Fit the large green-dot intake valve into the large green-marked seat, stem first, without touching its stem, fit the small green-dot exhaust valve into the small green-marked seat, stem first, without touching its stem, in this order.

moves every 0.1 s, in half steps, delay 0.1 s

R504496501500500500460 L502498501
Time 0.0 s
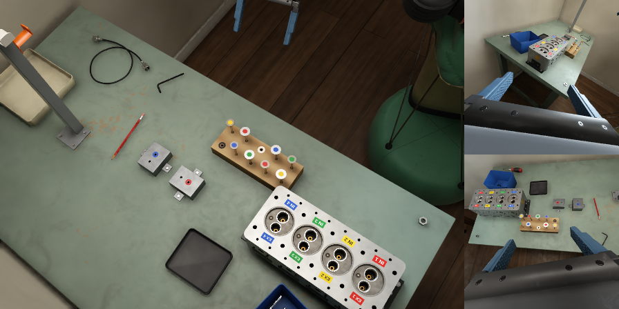C565 R496708423474576440407497537110e527700577 L637732280411544515515497599110e772784322

R500502494500494500460
R497514480502484501460
R492528465504474501473
R491536456506468500500
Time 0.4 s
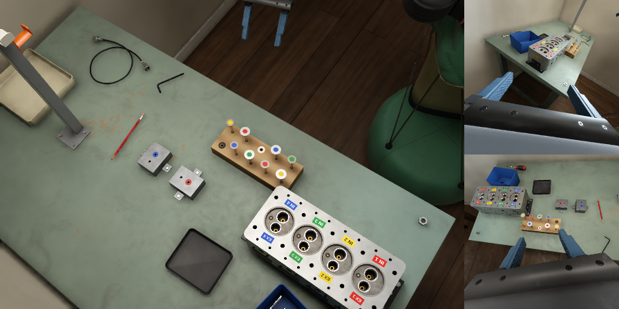C565 R495710420478576439405497530058e524701575 L637732280411544515515497599110e772784322

R492540450506464500500
R492540450504462501500
R492540454504464501500
R491542456506464502500 L505496504
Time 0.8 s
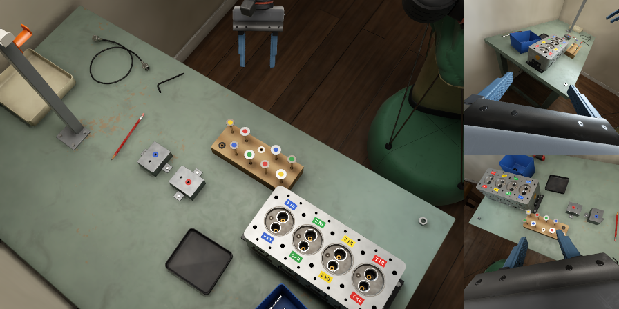C565 R493719409494579439400496504058e513707566 L637732280411544515515497599110e772784322

R493544457506464500500
R492546454506462500500
R491546456504462500500
R493546458504462501500
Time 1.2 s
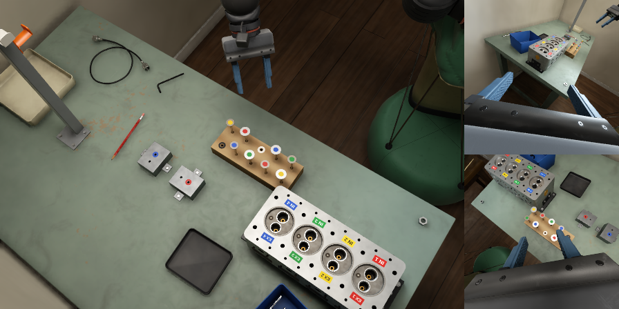C565 R490730400510581443403496477058e502713555 L637732280411544515515497599110e773784322

R494544461506464502500
R492546460506464502500
R492546460506464502500
R491548462506464502500
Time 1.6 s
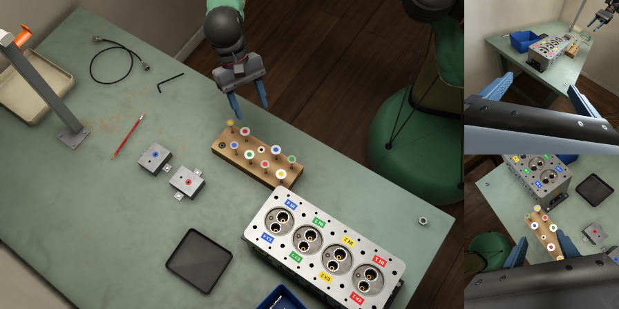C565 R488740391524583451413497451058e493718543 L637732280411544515515497599110e773784322

R492548465506464500500
R492548465504464500500
R493544467504466501500
R494538472504470501500
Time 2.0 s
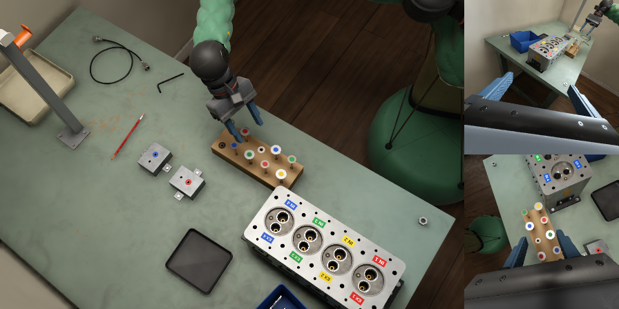C565 R486751383536585462429499430058e485724529 L637732280411544515515497599110e773784322

R495528479504480501500
R498522484502490501500
R499512491
hold
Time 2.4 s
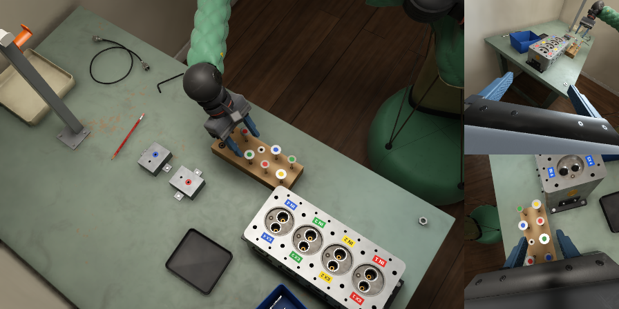C565 R484758378541586469438500421058e481728520 L637732280411544515515497599110e773784322

hold
hold
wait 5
R503494503
R503492503
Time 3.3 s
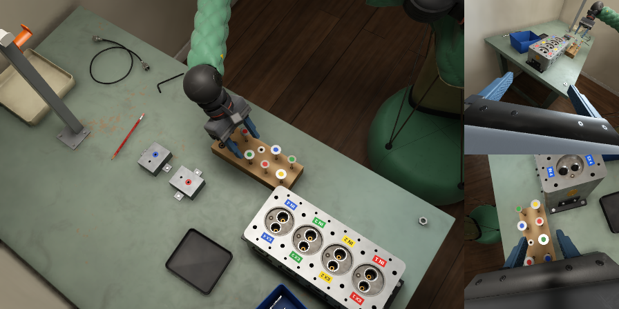C565 R485758378540586468438500421058e481728519 L637732280411544515515497599110e773784322

hold
hold
hold
R504508501500500500481
R504522501
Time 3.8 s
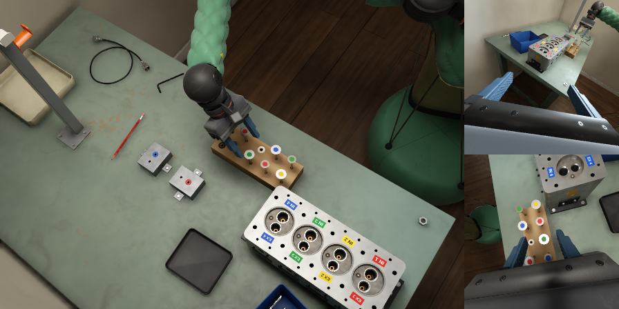C565 R485758378540586468438500421058e481728520 L637732280411544515515497599110e773784322

R504534501
R504542501
R504540501
R504536501
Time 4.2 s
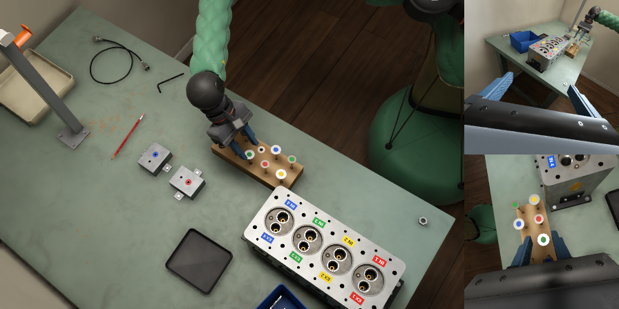C565 R485766378540586468438500421039e481728521 L637732280411544515515497599110e773784322

R504528501
R502520501
hold
hold
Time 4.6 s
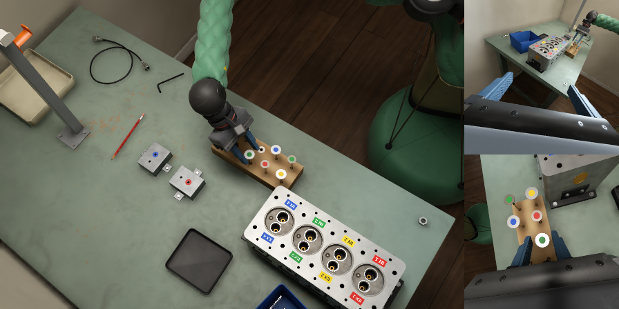C565 R485772378540586469438500421039e482727521 L637732280411544515515497599110e773784322

R503496503
hold
hold
R502496501
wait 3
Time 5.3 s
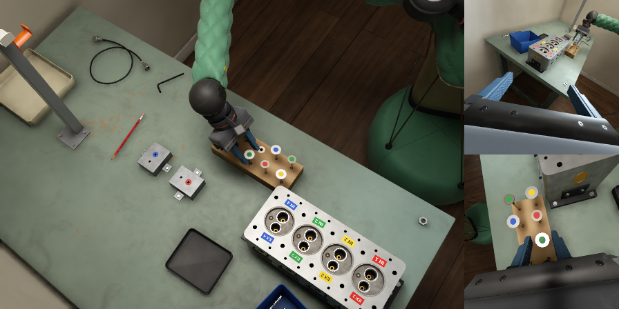C565 R485772378540586468438500421039e482727521 L637732280411544515515497599110e773784322

R502496501500500500461
hold
hold
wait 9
R504478501
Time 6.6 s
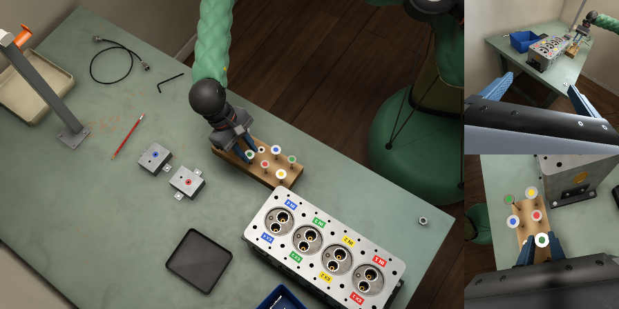C565 R485772378541586469438500421027e482727521 L637732280411544515515497599110e773784322

R504456501
R502436501499506502500
R500428500500514500500e495510490
R500426500500524500500e498508495
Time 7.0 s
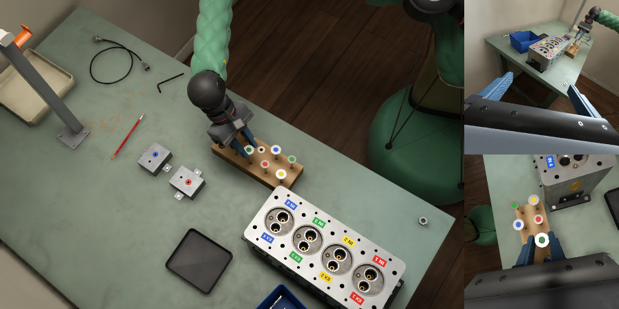C565 R485763378539586467436500423027e482727521 L637732280411544515515497599110e773784322

R501430496500532500500
R504432491500538500500
R508434484500540500500
R515444473500538500500
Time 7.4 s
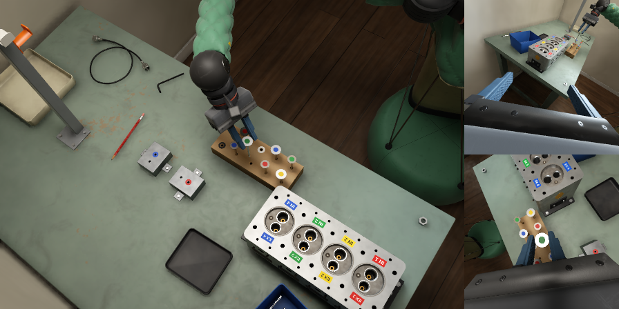C565 R485749377530586459419500441027e482727522 L637732280411544515515497599110e773784322

R523454462497538501500
R531468454497538501500
R532478450500538500500
R536488447500538500500
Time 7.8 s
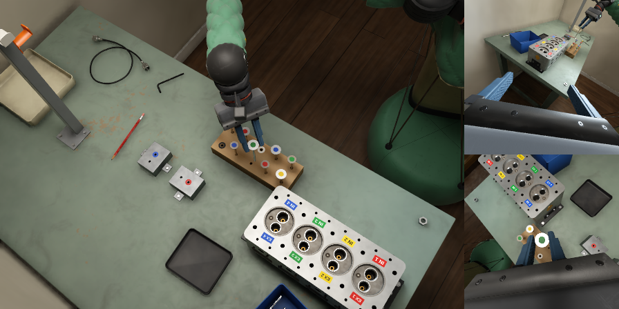C565 R490741368518586452406500465027e480729517 L637732280411544515515497599110e773784322

R534494447500538500500
R534496447498540499500
R533494448498540499500
R535496449499538502500
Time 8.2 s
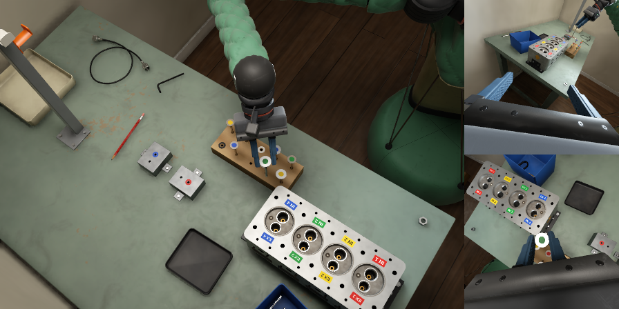C565 R496740356504586449400501493027e476734504 L637732280411544515515497599110e773784322

R535496449499538502500
R535496449500538500500
R537496448500538500500e494526395
R535496449500538500500
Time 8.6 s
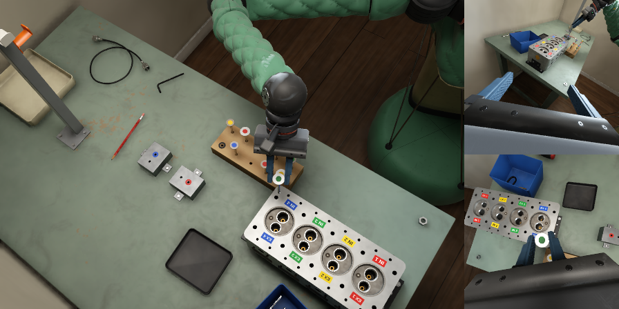C565 R503740345490586450402500521027e474741486 L637732280411544515515497599110e773784322

R536494452500538500500
R536496452500540500500
R533496453499538502500
R529496458499532502500
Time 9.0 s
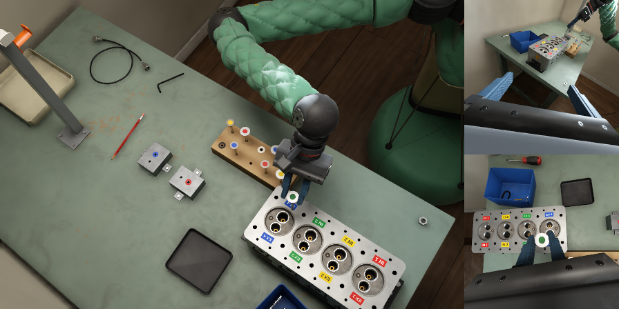C565 R510740334476586455412501548027e474745465 L637732280411544515515497599110e773784322

R526496465500526500500
R526496465500516500500
R530502462
R528512468
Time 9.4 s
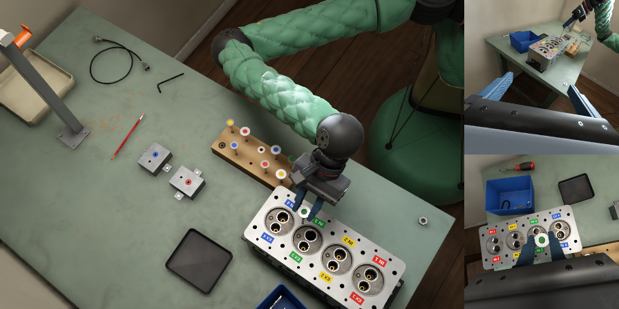C565 R515740326469586460421500561027e476747448 L637732280411544515515497599110e773784322

R519518478
R511512489
hold
hold
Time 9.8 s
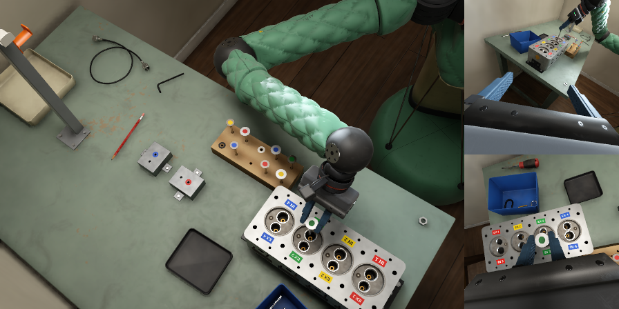C565 R518744321469586460421500561027e478749442 L637732280411544515515497599110e773784322

hold
hold
R506512502
R509526504
R507536505
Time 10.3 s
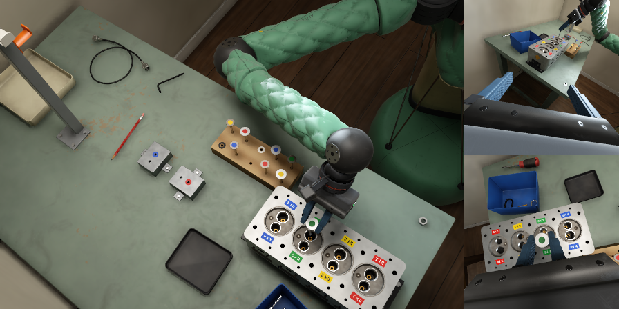C565 R519746322469586460421500561027e478749443 L637732280411544515515497599110e773784322

R505536504
R503534503
R504524501
R504510501
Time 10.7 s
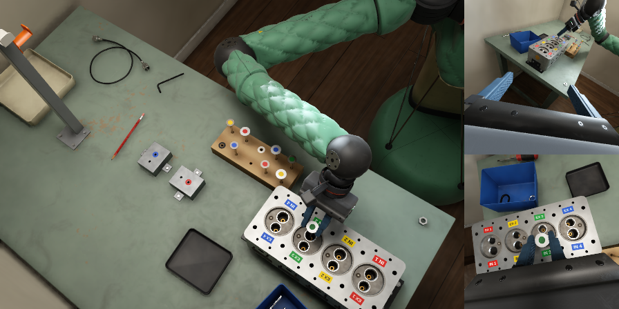C565 R519754322469586460421500561027e478752445 L637732280411544515515497599110e773784322

hold
hold
hold
R502496501
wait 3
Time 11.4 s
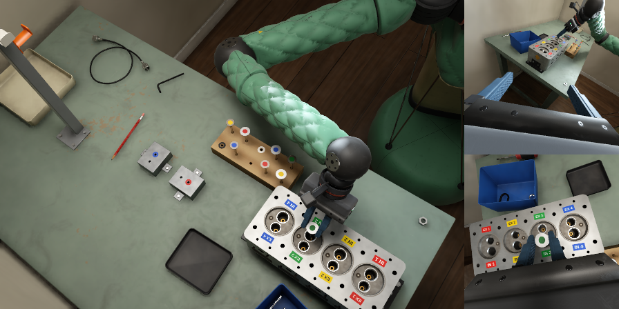C565 R519755322469586460421500561027e478753446 L637732280411544515515497599110e773784322

hold
R504498501
R502500501
R502502501
R502502501
R504502501
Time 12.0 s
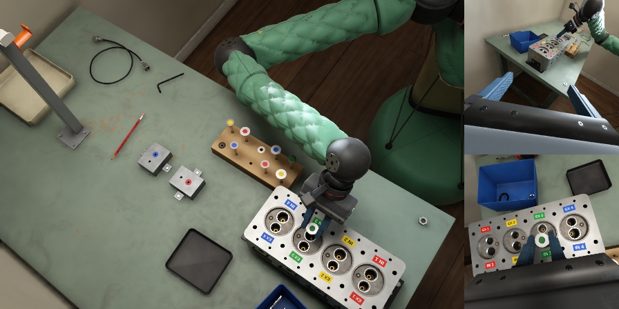C565 R519756322469586460421500561027e478753446 L637732280411544515515497599110e773784322

R503500503
R501502503
R502504501
R502504501
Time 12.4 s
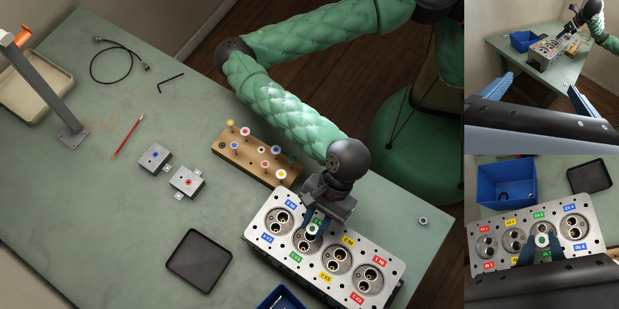C565 R519757322469586460421500561027e477753446 L637732280411544515515497599110e773784322

R502506501
R501508503
R501508503
R503508503
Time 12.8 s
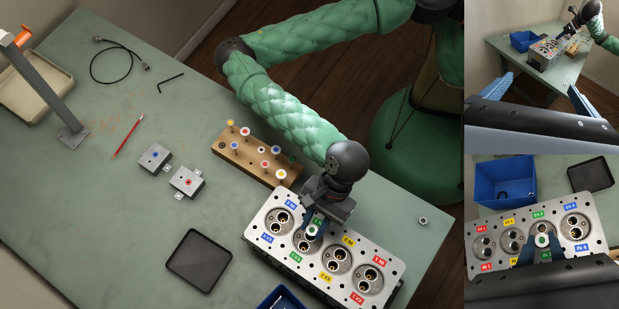C565 R519759322469586459421500561027e477754447 L637732280411544515515497599110e773784322

R504508501
R502506501
R502508501
R501508503
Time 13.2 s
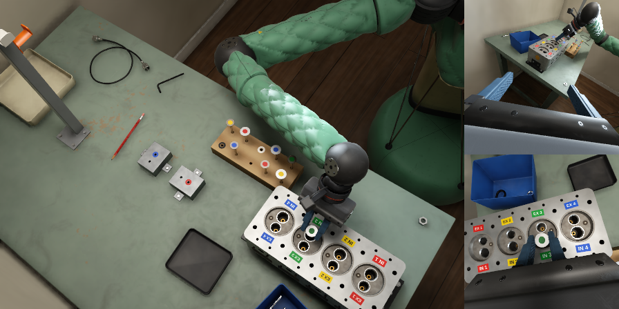C565 R519761322469586460421500561027e477755448 L637732280411544515515497599110e773784322

R501508503e502502494
R502508501e503504493
R502506501e504506491
R502508501e504508491
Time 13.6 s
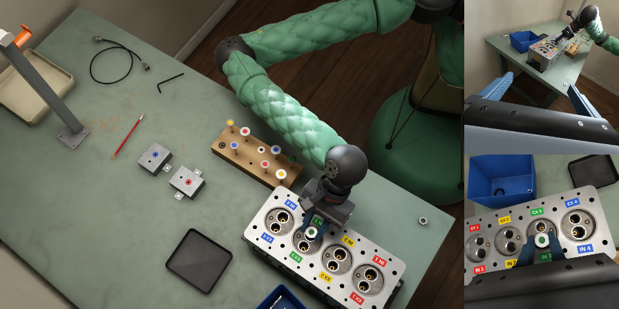C565 R519764322469586460421500561027e477755448 L637732280411544515515497599110e773784322

R502510501e503508493
R502508501e503508493
R502508501e503508493
R502510501e503510493
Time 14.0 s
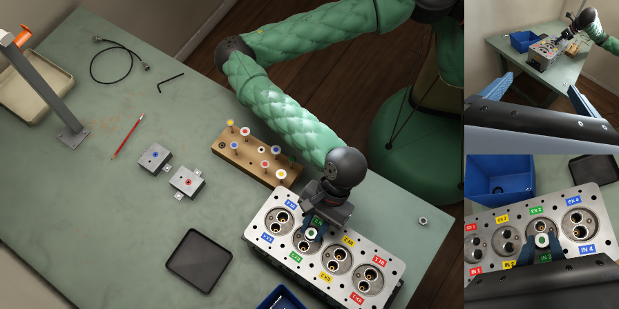C565 R519766322469586460421500561027e477755449 L637732280411544515515497599110e773784322

R502508501e503510493
R502506501e504508491
Re504506491
hold
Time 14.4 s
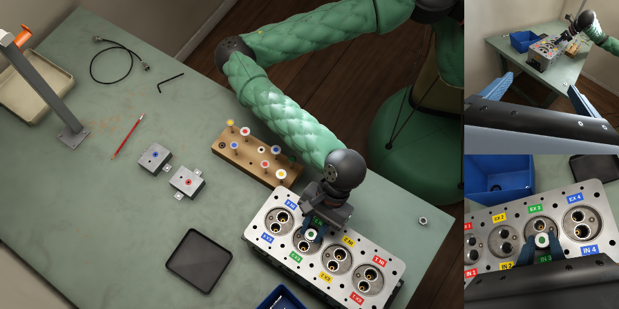C565 R519768322469586460421500561027e477756450 L637732280411544515515497599110e773784322

hold
hold
R502496501500500500510
R502496501500500500505
hold
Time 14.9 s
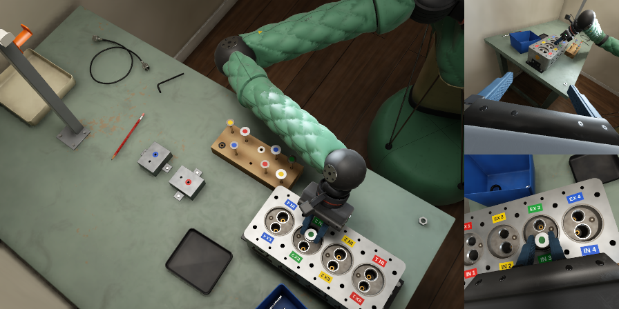C565 R519769322469586460421500561027e477756450 L637732280411544515515497599110e773784322

R503496503
hold
hold
R502486501
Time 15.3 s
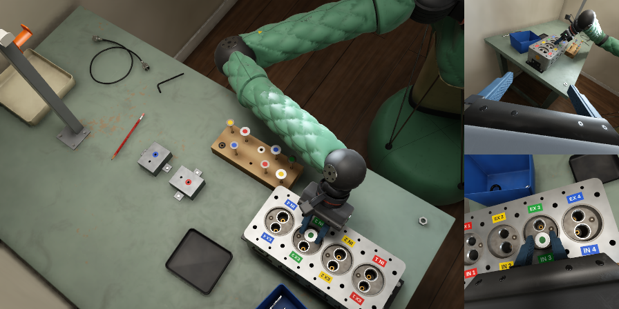C565 R519768322469586460421500561032e477756450 L637732280411544515515497599110e773784322

R502466501
R502454505499492502508
R503454514500478500500
R499464523500466500500
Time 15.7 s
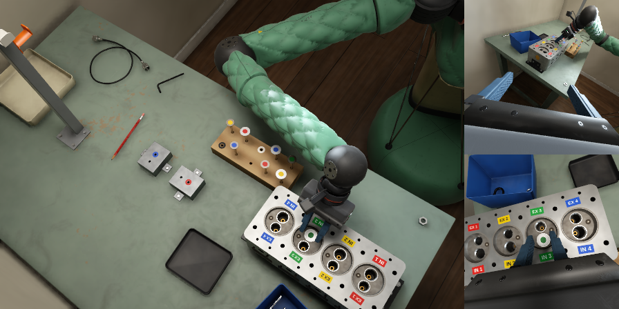C565 R519763322470586459420500560032e477755449 L637732280411544515515497599110e773784322

R498476533500462500500
R497488540500462500500
R497494542500462500500
R497496540500464500500
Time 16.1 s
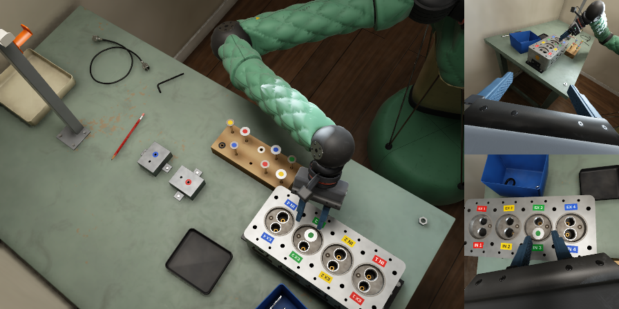C565 R518759328481586453407500537040e475751461 L637732280411544515515497599110e773784322

R499498542502464501500
R499498542502464501500
R498498544500464500500
R496496543500462500500
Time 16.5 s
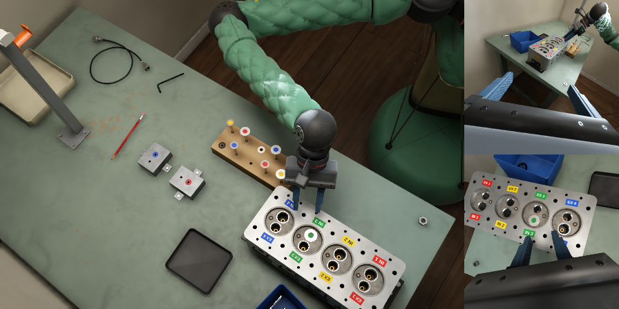C565 R518759337493586450401499512040e474748475 L637732280411544515515497599110e773784322

R496496543502462501500
R498498544503462499500
R498498544501464498500
R498498544500464500500
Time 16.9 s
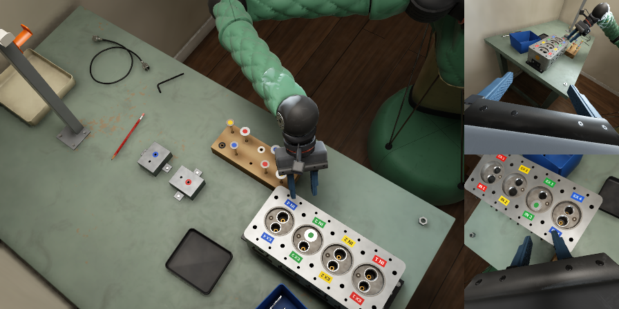C565 R517759346507587451401499484040e474743489 L637732280411544515515497599110e773784322

R497496546500462500500
R497496546500464500500
R496498543502464501500
R497498546502464501500
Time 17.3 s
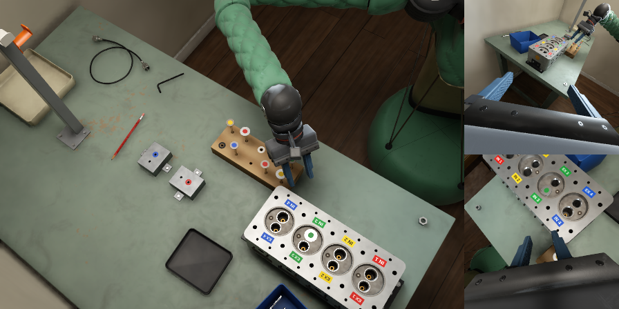C565 R516759355520587454409499459040e476737500 L637732280411544515515497599110e773784322

R497498546502464501500
R495498545500464500500
R497498546501462498500
R497500542502468501500
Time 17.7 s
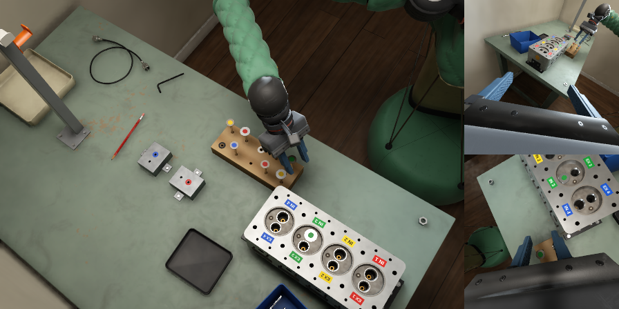C565 R514759365531587462423499436040e478733508 L637732280411544515515497599110e773784322

R497502535502472501500
R498506527502480501500
R498512523
R501512515e499506502
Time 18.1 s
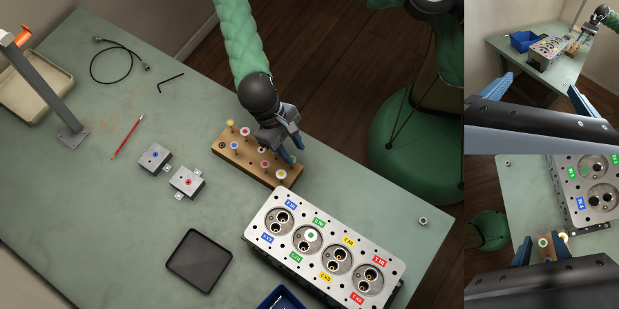C565 R513760372538587470438500422040e479730513 L637732280411544515515497599110e773784322

hold
hold
hold
hold
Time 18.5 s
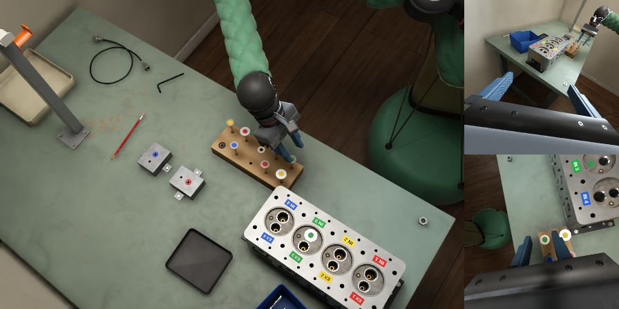C565 R513762374538587470438500421040e479730515 L637732280411544515515497599110e773784322

hold
R501510503500500500495
R499524502
R500534500
R500536500
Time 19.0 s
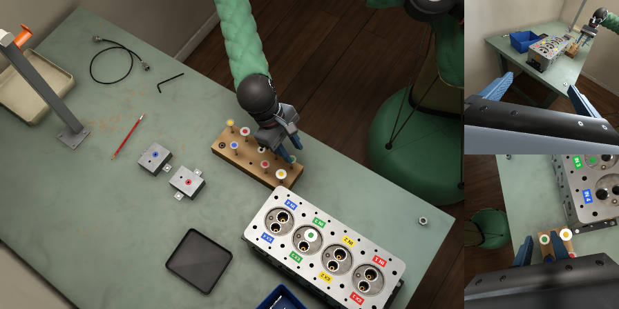C565 R513765374539587470438500421035e480730515 L637732280411544515515497599110e773784322

R500532500
R500522500
R502510501
hold
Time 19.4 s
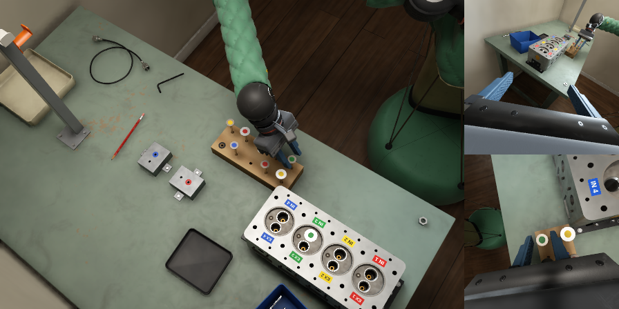C565 R512772373539587470438500421035e480730516 L637732280411544515515497599110e773784322

hold
hold
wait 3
R502496501500500500465
hold
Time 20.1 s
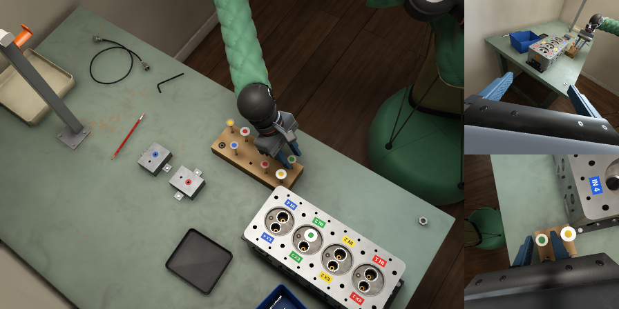C565 R512773373539587470438500421035e480730516 L637732280411544515515497599110e773784322

hold
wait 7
R501478503
R501458503
R502438501500506500500
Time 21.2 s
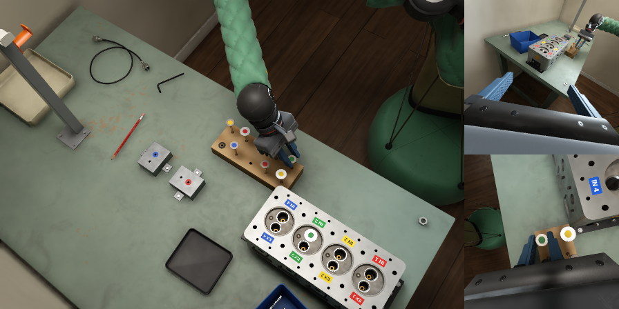C565 R512771373539587470438500421023e480730516 L637732280411544515515497599110e773784322

R503432499500514500500
R502432501500524500500
R501438498498532499500
R498440493498536499500
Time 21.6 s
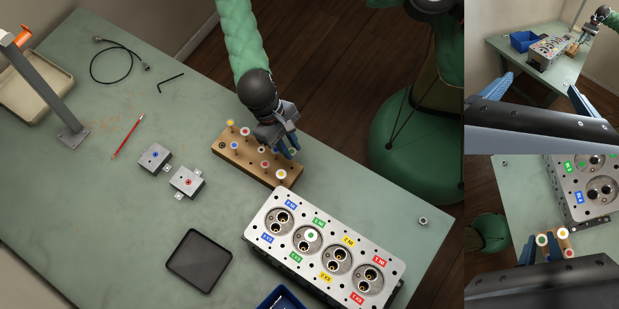C565 R512759373535587467431501428023e480729516 L637732280411544515515497599110e773784322

R499444487500538500500
R501448477500538500500
R502452467499538502500
R503462458499538502500
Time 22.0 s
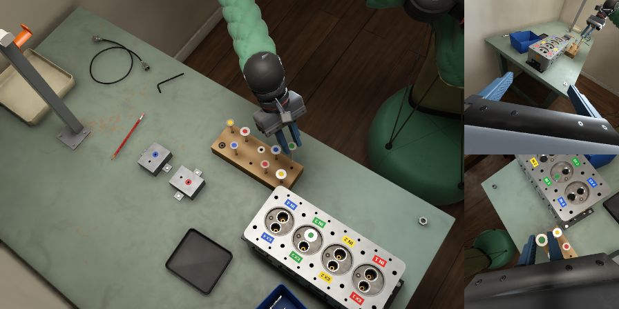C565 R512747370525587458414500449023e479730514 L637732280411544515515497599110e773784322

R506472451500538500500
R506480446500538500500
R505488444500538500500
R504494446497538501500e488530416
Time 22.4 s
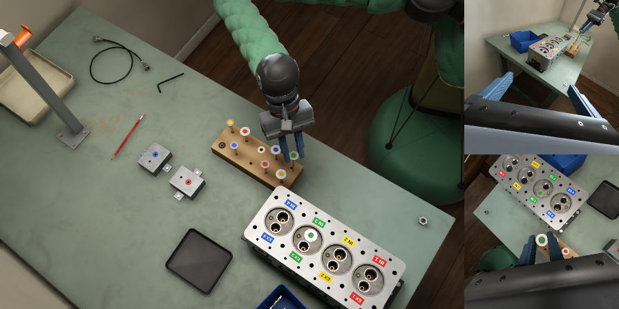C565 R512742361514587454404501471023e476736501 L637732280411544515515497599110e773784322

R506496446497538501500
R505494448499538502500
R504496446500538500500
R504496446500538500500
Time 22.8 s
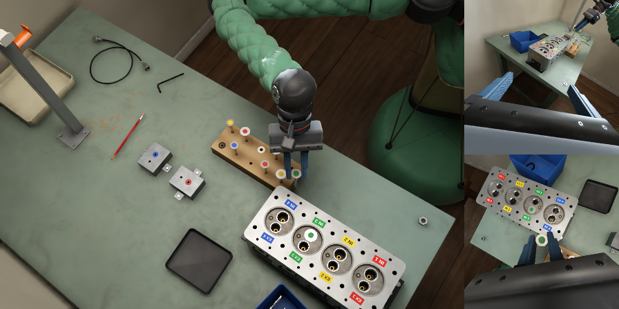C565 R512741348499587451400500502023e474742485 L637732280411544515515497599110e773784322

R506496446500538500500
R506496446499538502500
R505496448499536502500
R505496448499538502500
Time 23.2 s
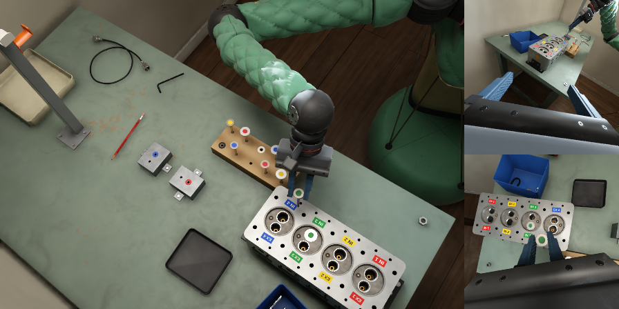C565 R512741336486587453404500529023e474746466 L637732280411544515515497599110e773784322

R504496450500538500500
R505496455500534500500
R504496461499526502500
R507500464499516502500
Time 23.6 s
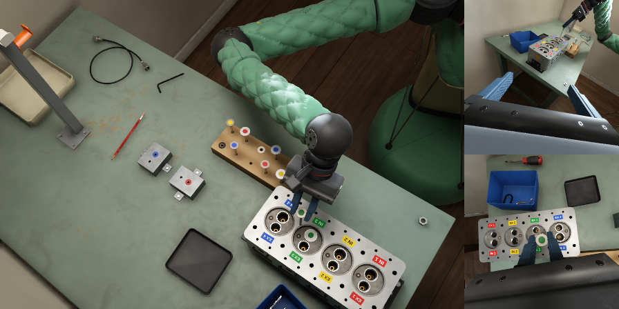C565 R513741326474587459415500553023e476749449 L637732280411544515515497599110e773784322

R506502464500508500500
R507508466
R506516474
R505512487
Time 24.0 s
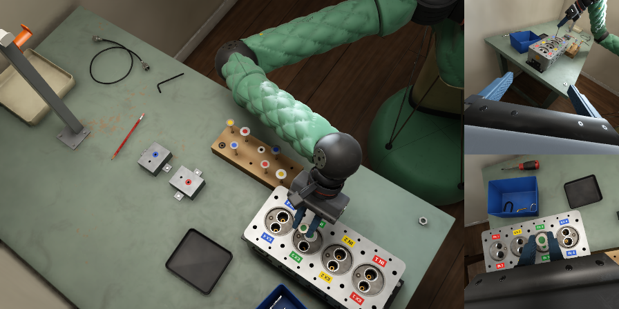C565 R514743318471588461420500560023e479750440 L637732280411544515515497599110e773784322

hold
hold
hold
hold
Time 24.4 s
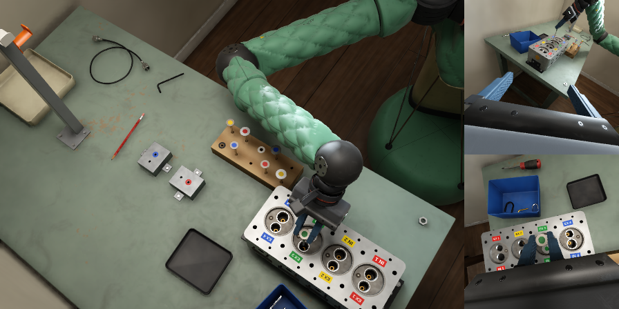C565 R514745316471587461420500560023e479751439 L637732280411544515515497599110e773784322

R504512501
R504526500
R504536500
R504536501
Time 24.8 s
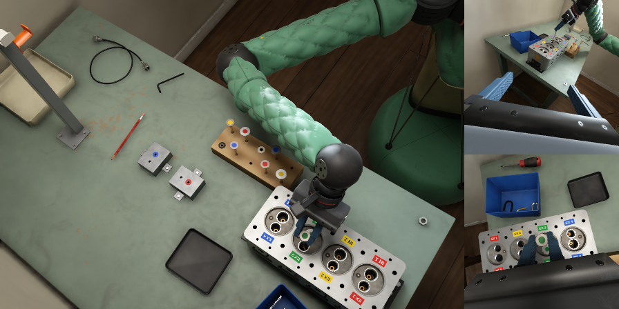C565 R514749315471587461420500560023e479752439 L637732280411544515515497599110e773784322

R503528503
R503518503
R502508501
hold
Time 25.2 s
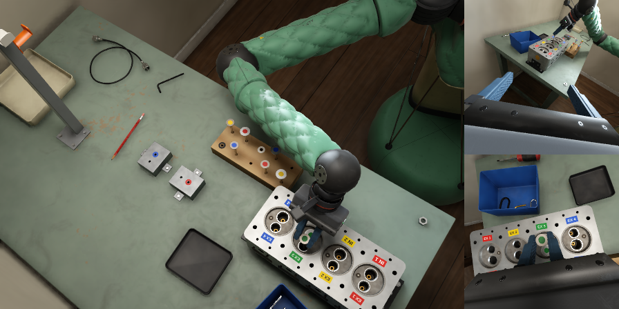C565 R514755316471587461420500560023e479754442 L637732280411544515515497599110e773784322

hold
R504496501
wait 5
R501498503
R501500503
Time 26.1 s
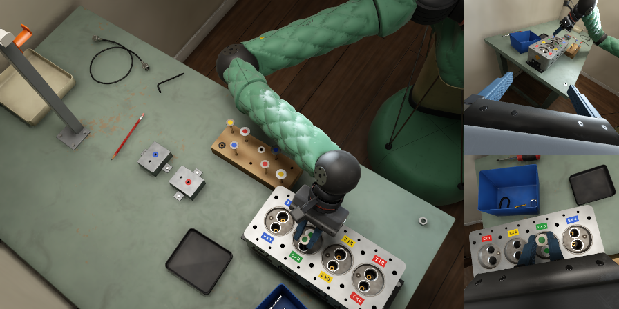C565 R514755316471587461420500560023e479755441 L637732280411544515515497599110e773784322

R502502501
R504502501
R504502501
R502500501
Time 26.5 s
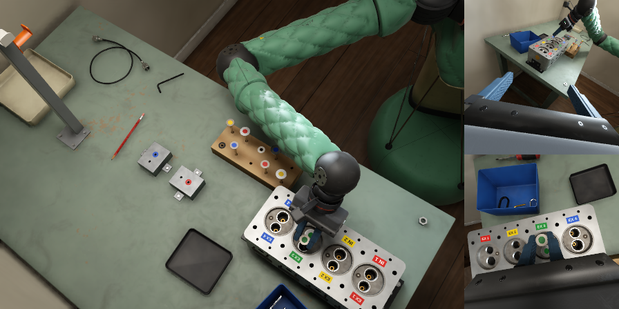C565 R514757316471587461420500560023e479755442 L637732280411544515515497599110e773784322

R502502501
R504504501
R504506501
R504506501
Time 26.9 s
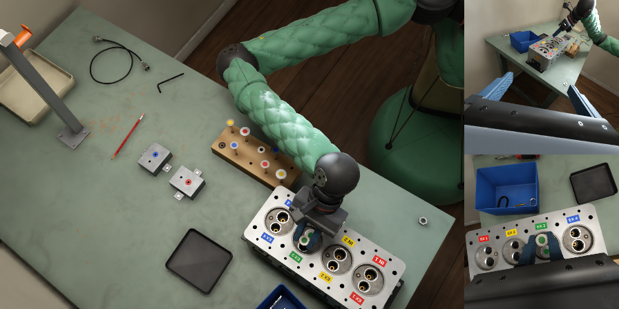C565 R514758316471587461420500560023e479755442 L637732280411544515515497599110e773784322

R504508501
R504508501
R502506501
R502506501
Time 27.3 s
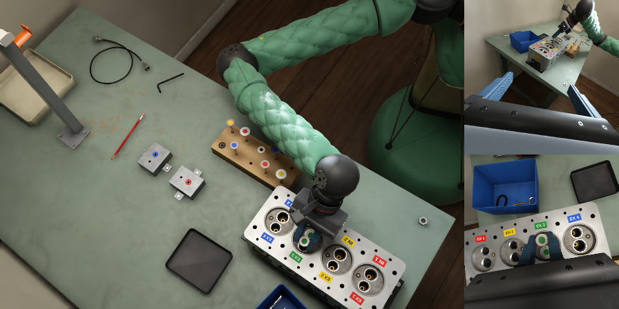C565 R514760316471587461420500560023e479756443 L637732280411544515515497599110e773784322

R501506503
R503508503e501502498
R502506501
R502506501
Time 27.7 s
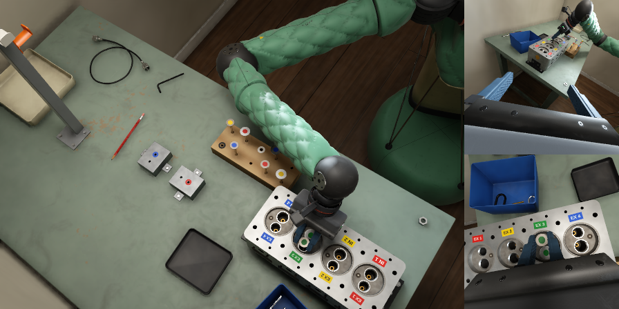C565 R514763316471587461420500560023e478757444 L637732280411544515515497599110e773784322

R502506501
R502508501
R502508501
R502508501
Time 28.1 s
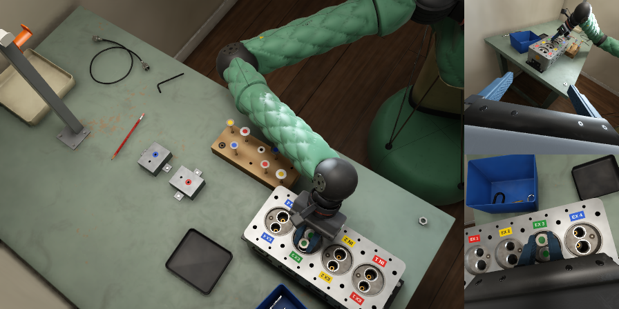C565 R514765316471587461420500560023e478757444 L637732280411544515515497599110e773784322

R502506501
R502508501
R502508501
R502508501
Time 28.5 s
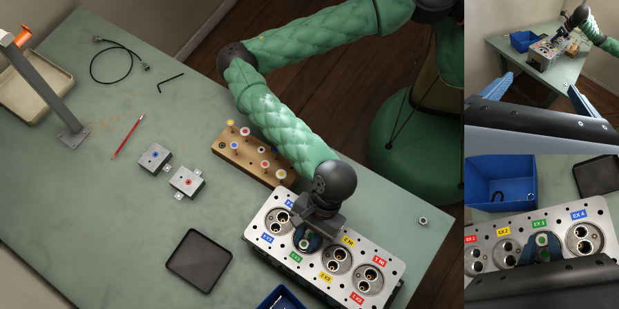C565 R514767316471587461420500560023e478758445 L637732280411544515515497599110e773784322

R502504501
hold
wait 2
R502496501499500502510
R502496501499500502505
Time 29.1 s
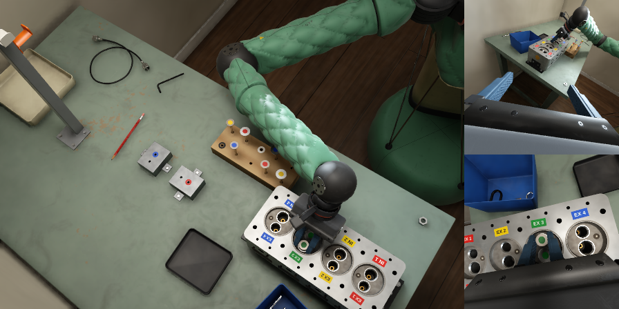C565 R514768316471587461420500560023e478758445 L637732280411544515515497599110e773784322

hold
R504496501500500500500
R502488501
R501470503
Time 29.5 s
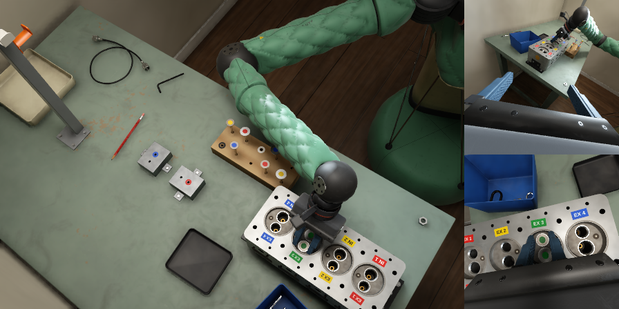C565 R514768316471587461420500560028e478758445 L637732280411544515515497599110e773784322

R504446506500500500540
R510424513500500500540
R518414526500500500540
R526420542500500500540
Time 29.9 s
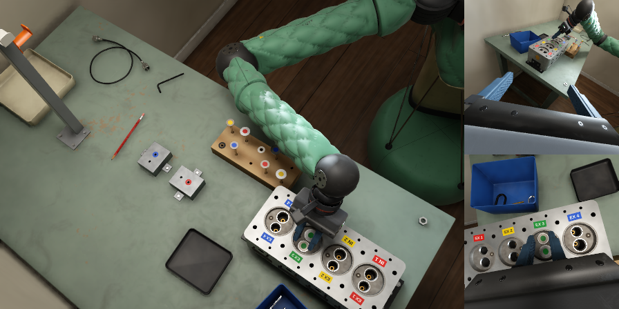C565 R515759317471587461420500560028e478755443 L637732280411544515515497599110e773784322

R527434547500500500540
R525450542500500500540
R518468526500500500522
R508484512
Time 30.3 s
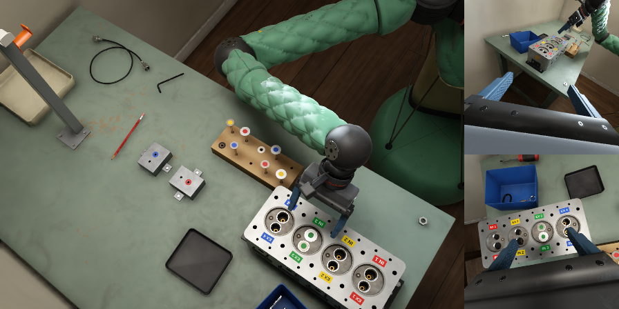C565 R520745325471587461420500560108e478751444 L637732280411544515515497599110e773784322

hold
hold
R504496501
hold
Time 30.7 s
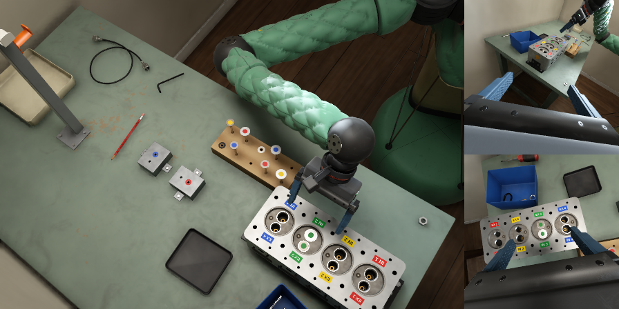C565 R521744326471587461420500560110e478750444 L637732280411544515515497599110e773784322

hold
hold
hold
hold
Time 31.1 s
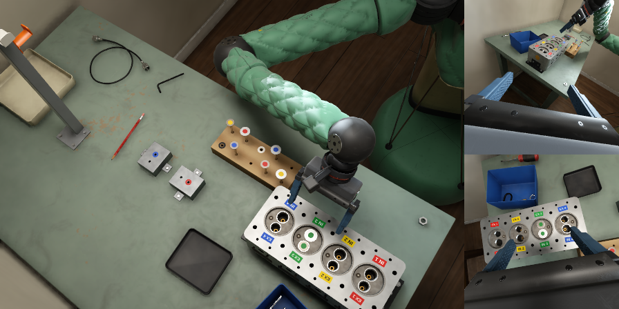C565 R521743327471587461420500560110e478750444 L637732280411544515515497599110e773784322

hold
hold
hold
hold
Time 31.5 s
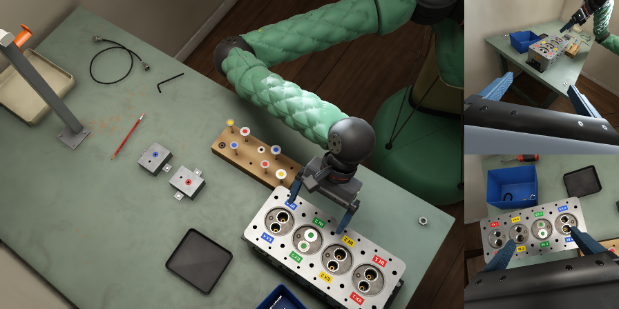C565 R521743327471587461420500560110e478750444 L637732280411544515515497599110e773784322

done
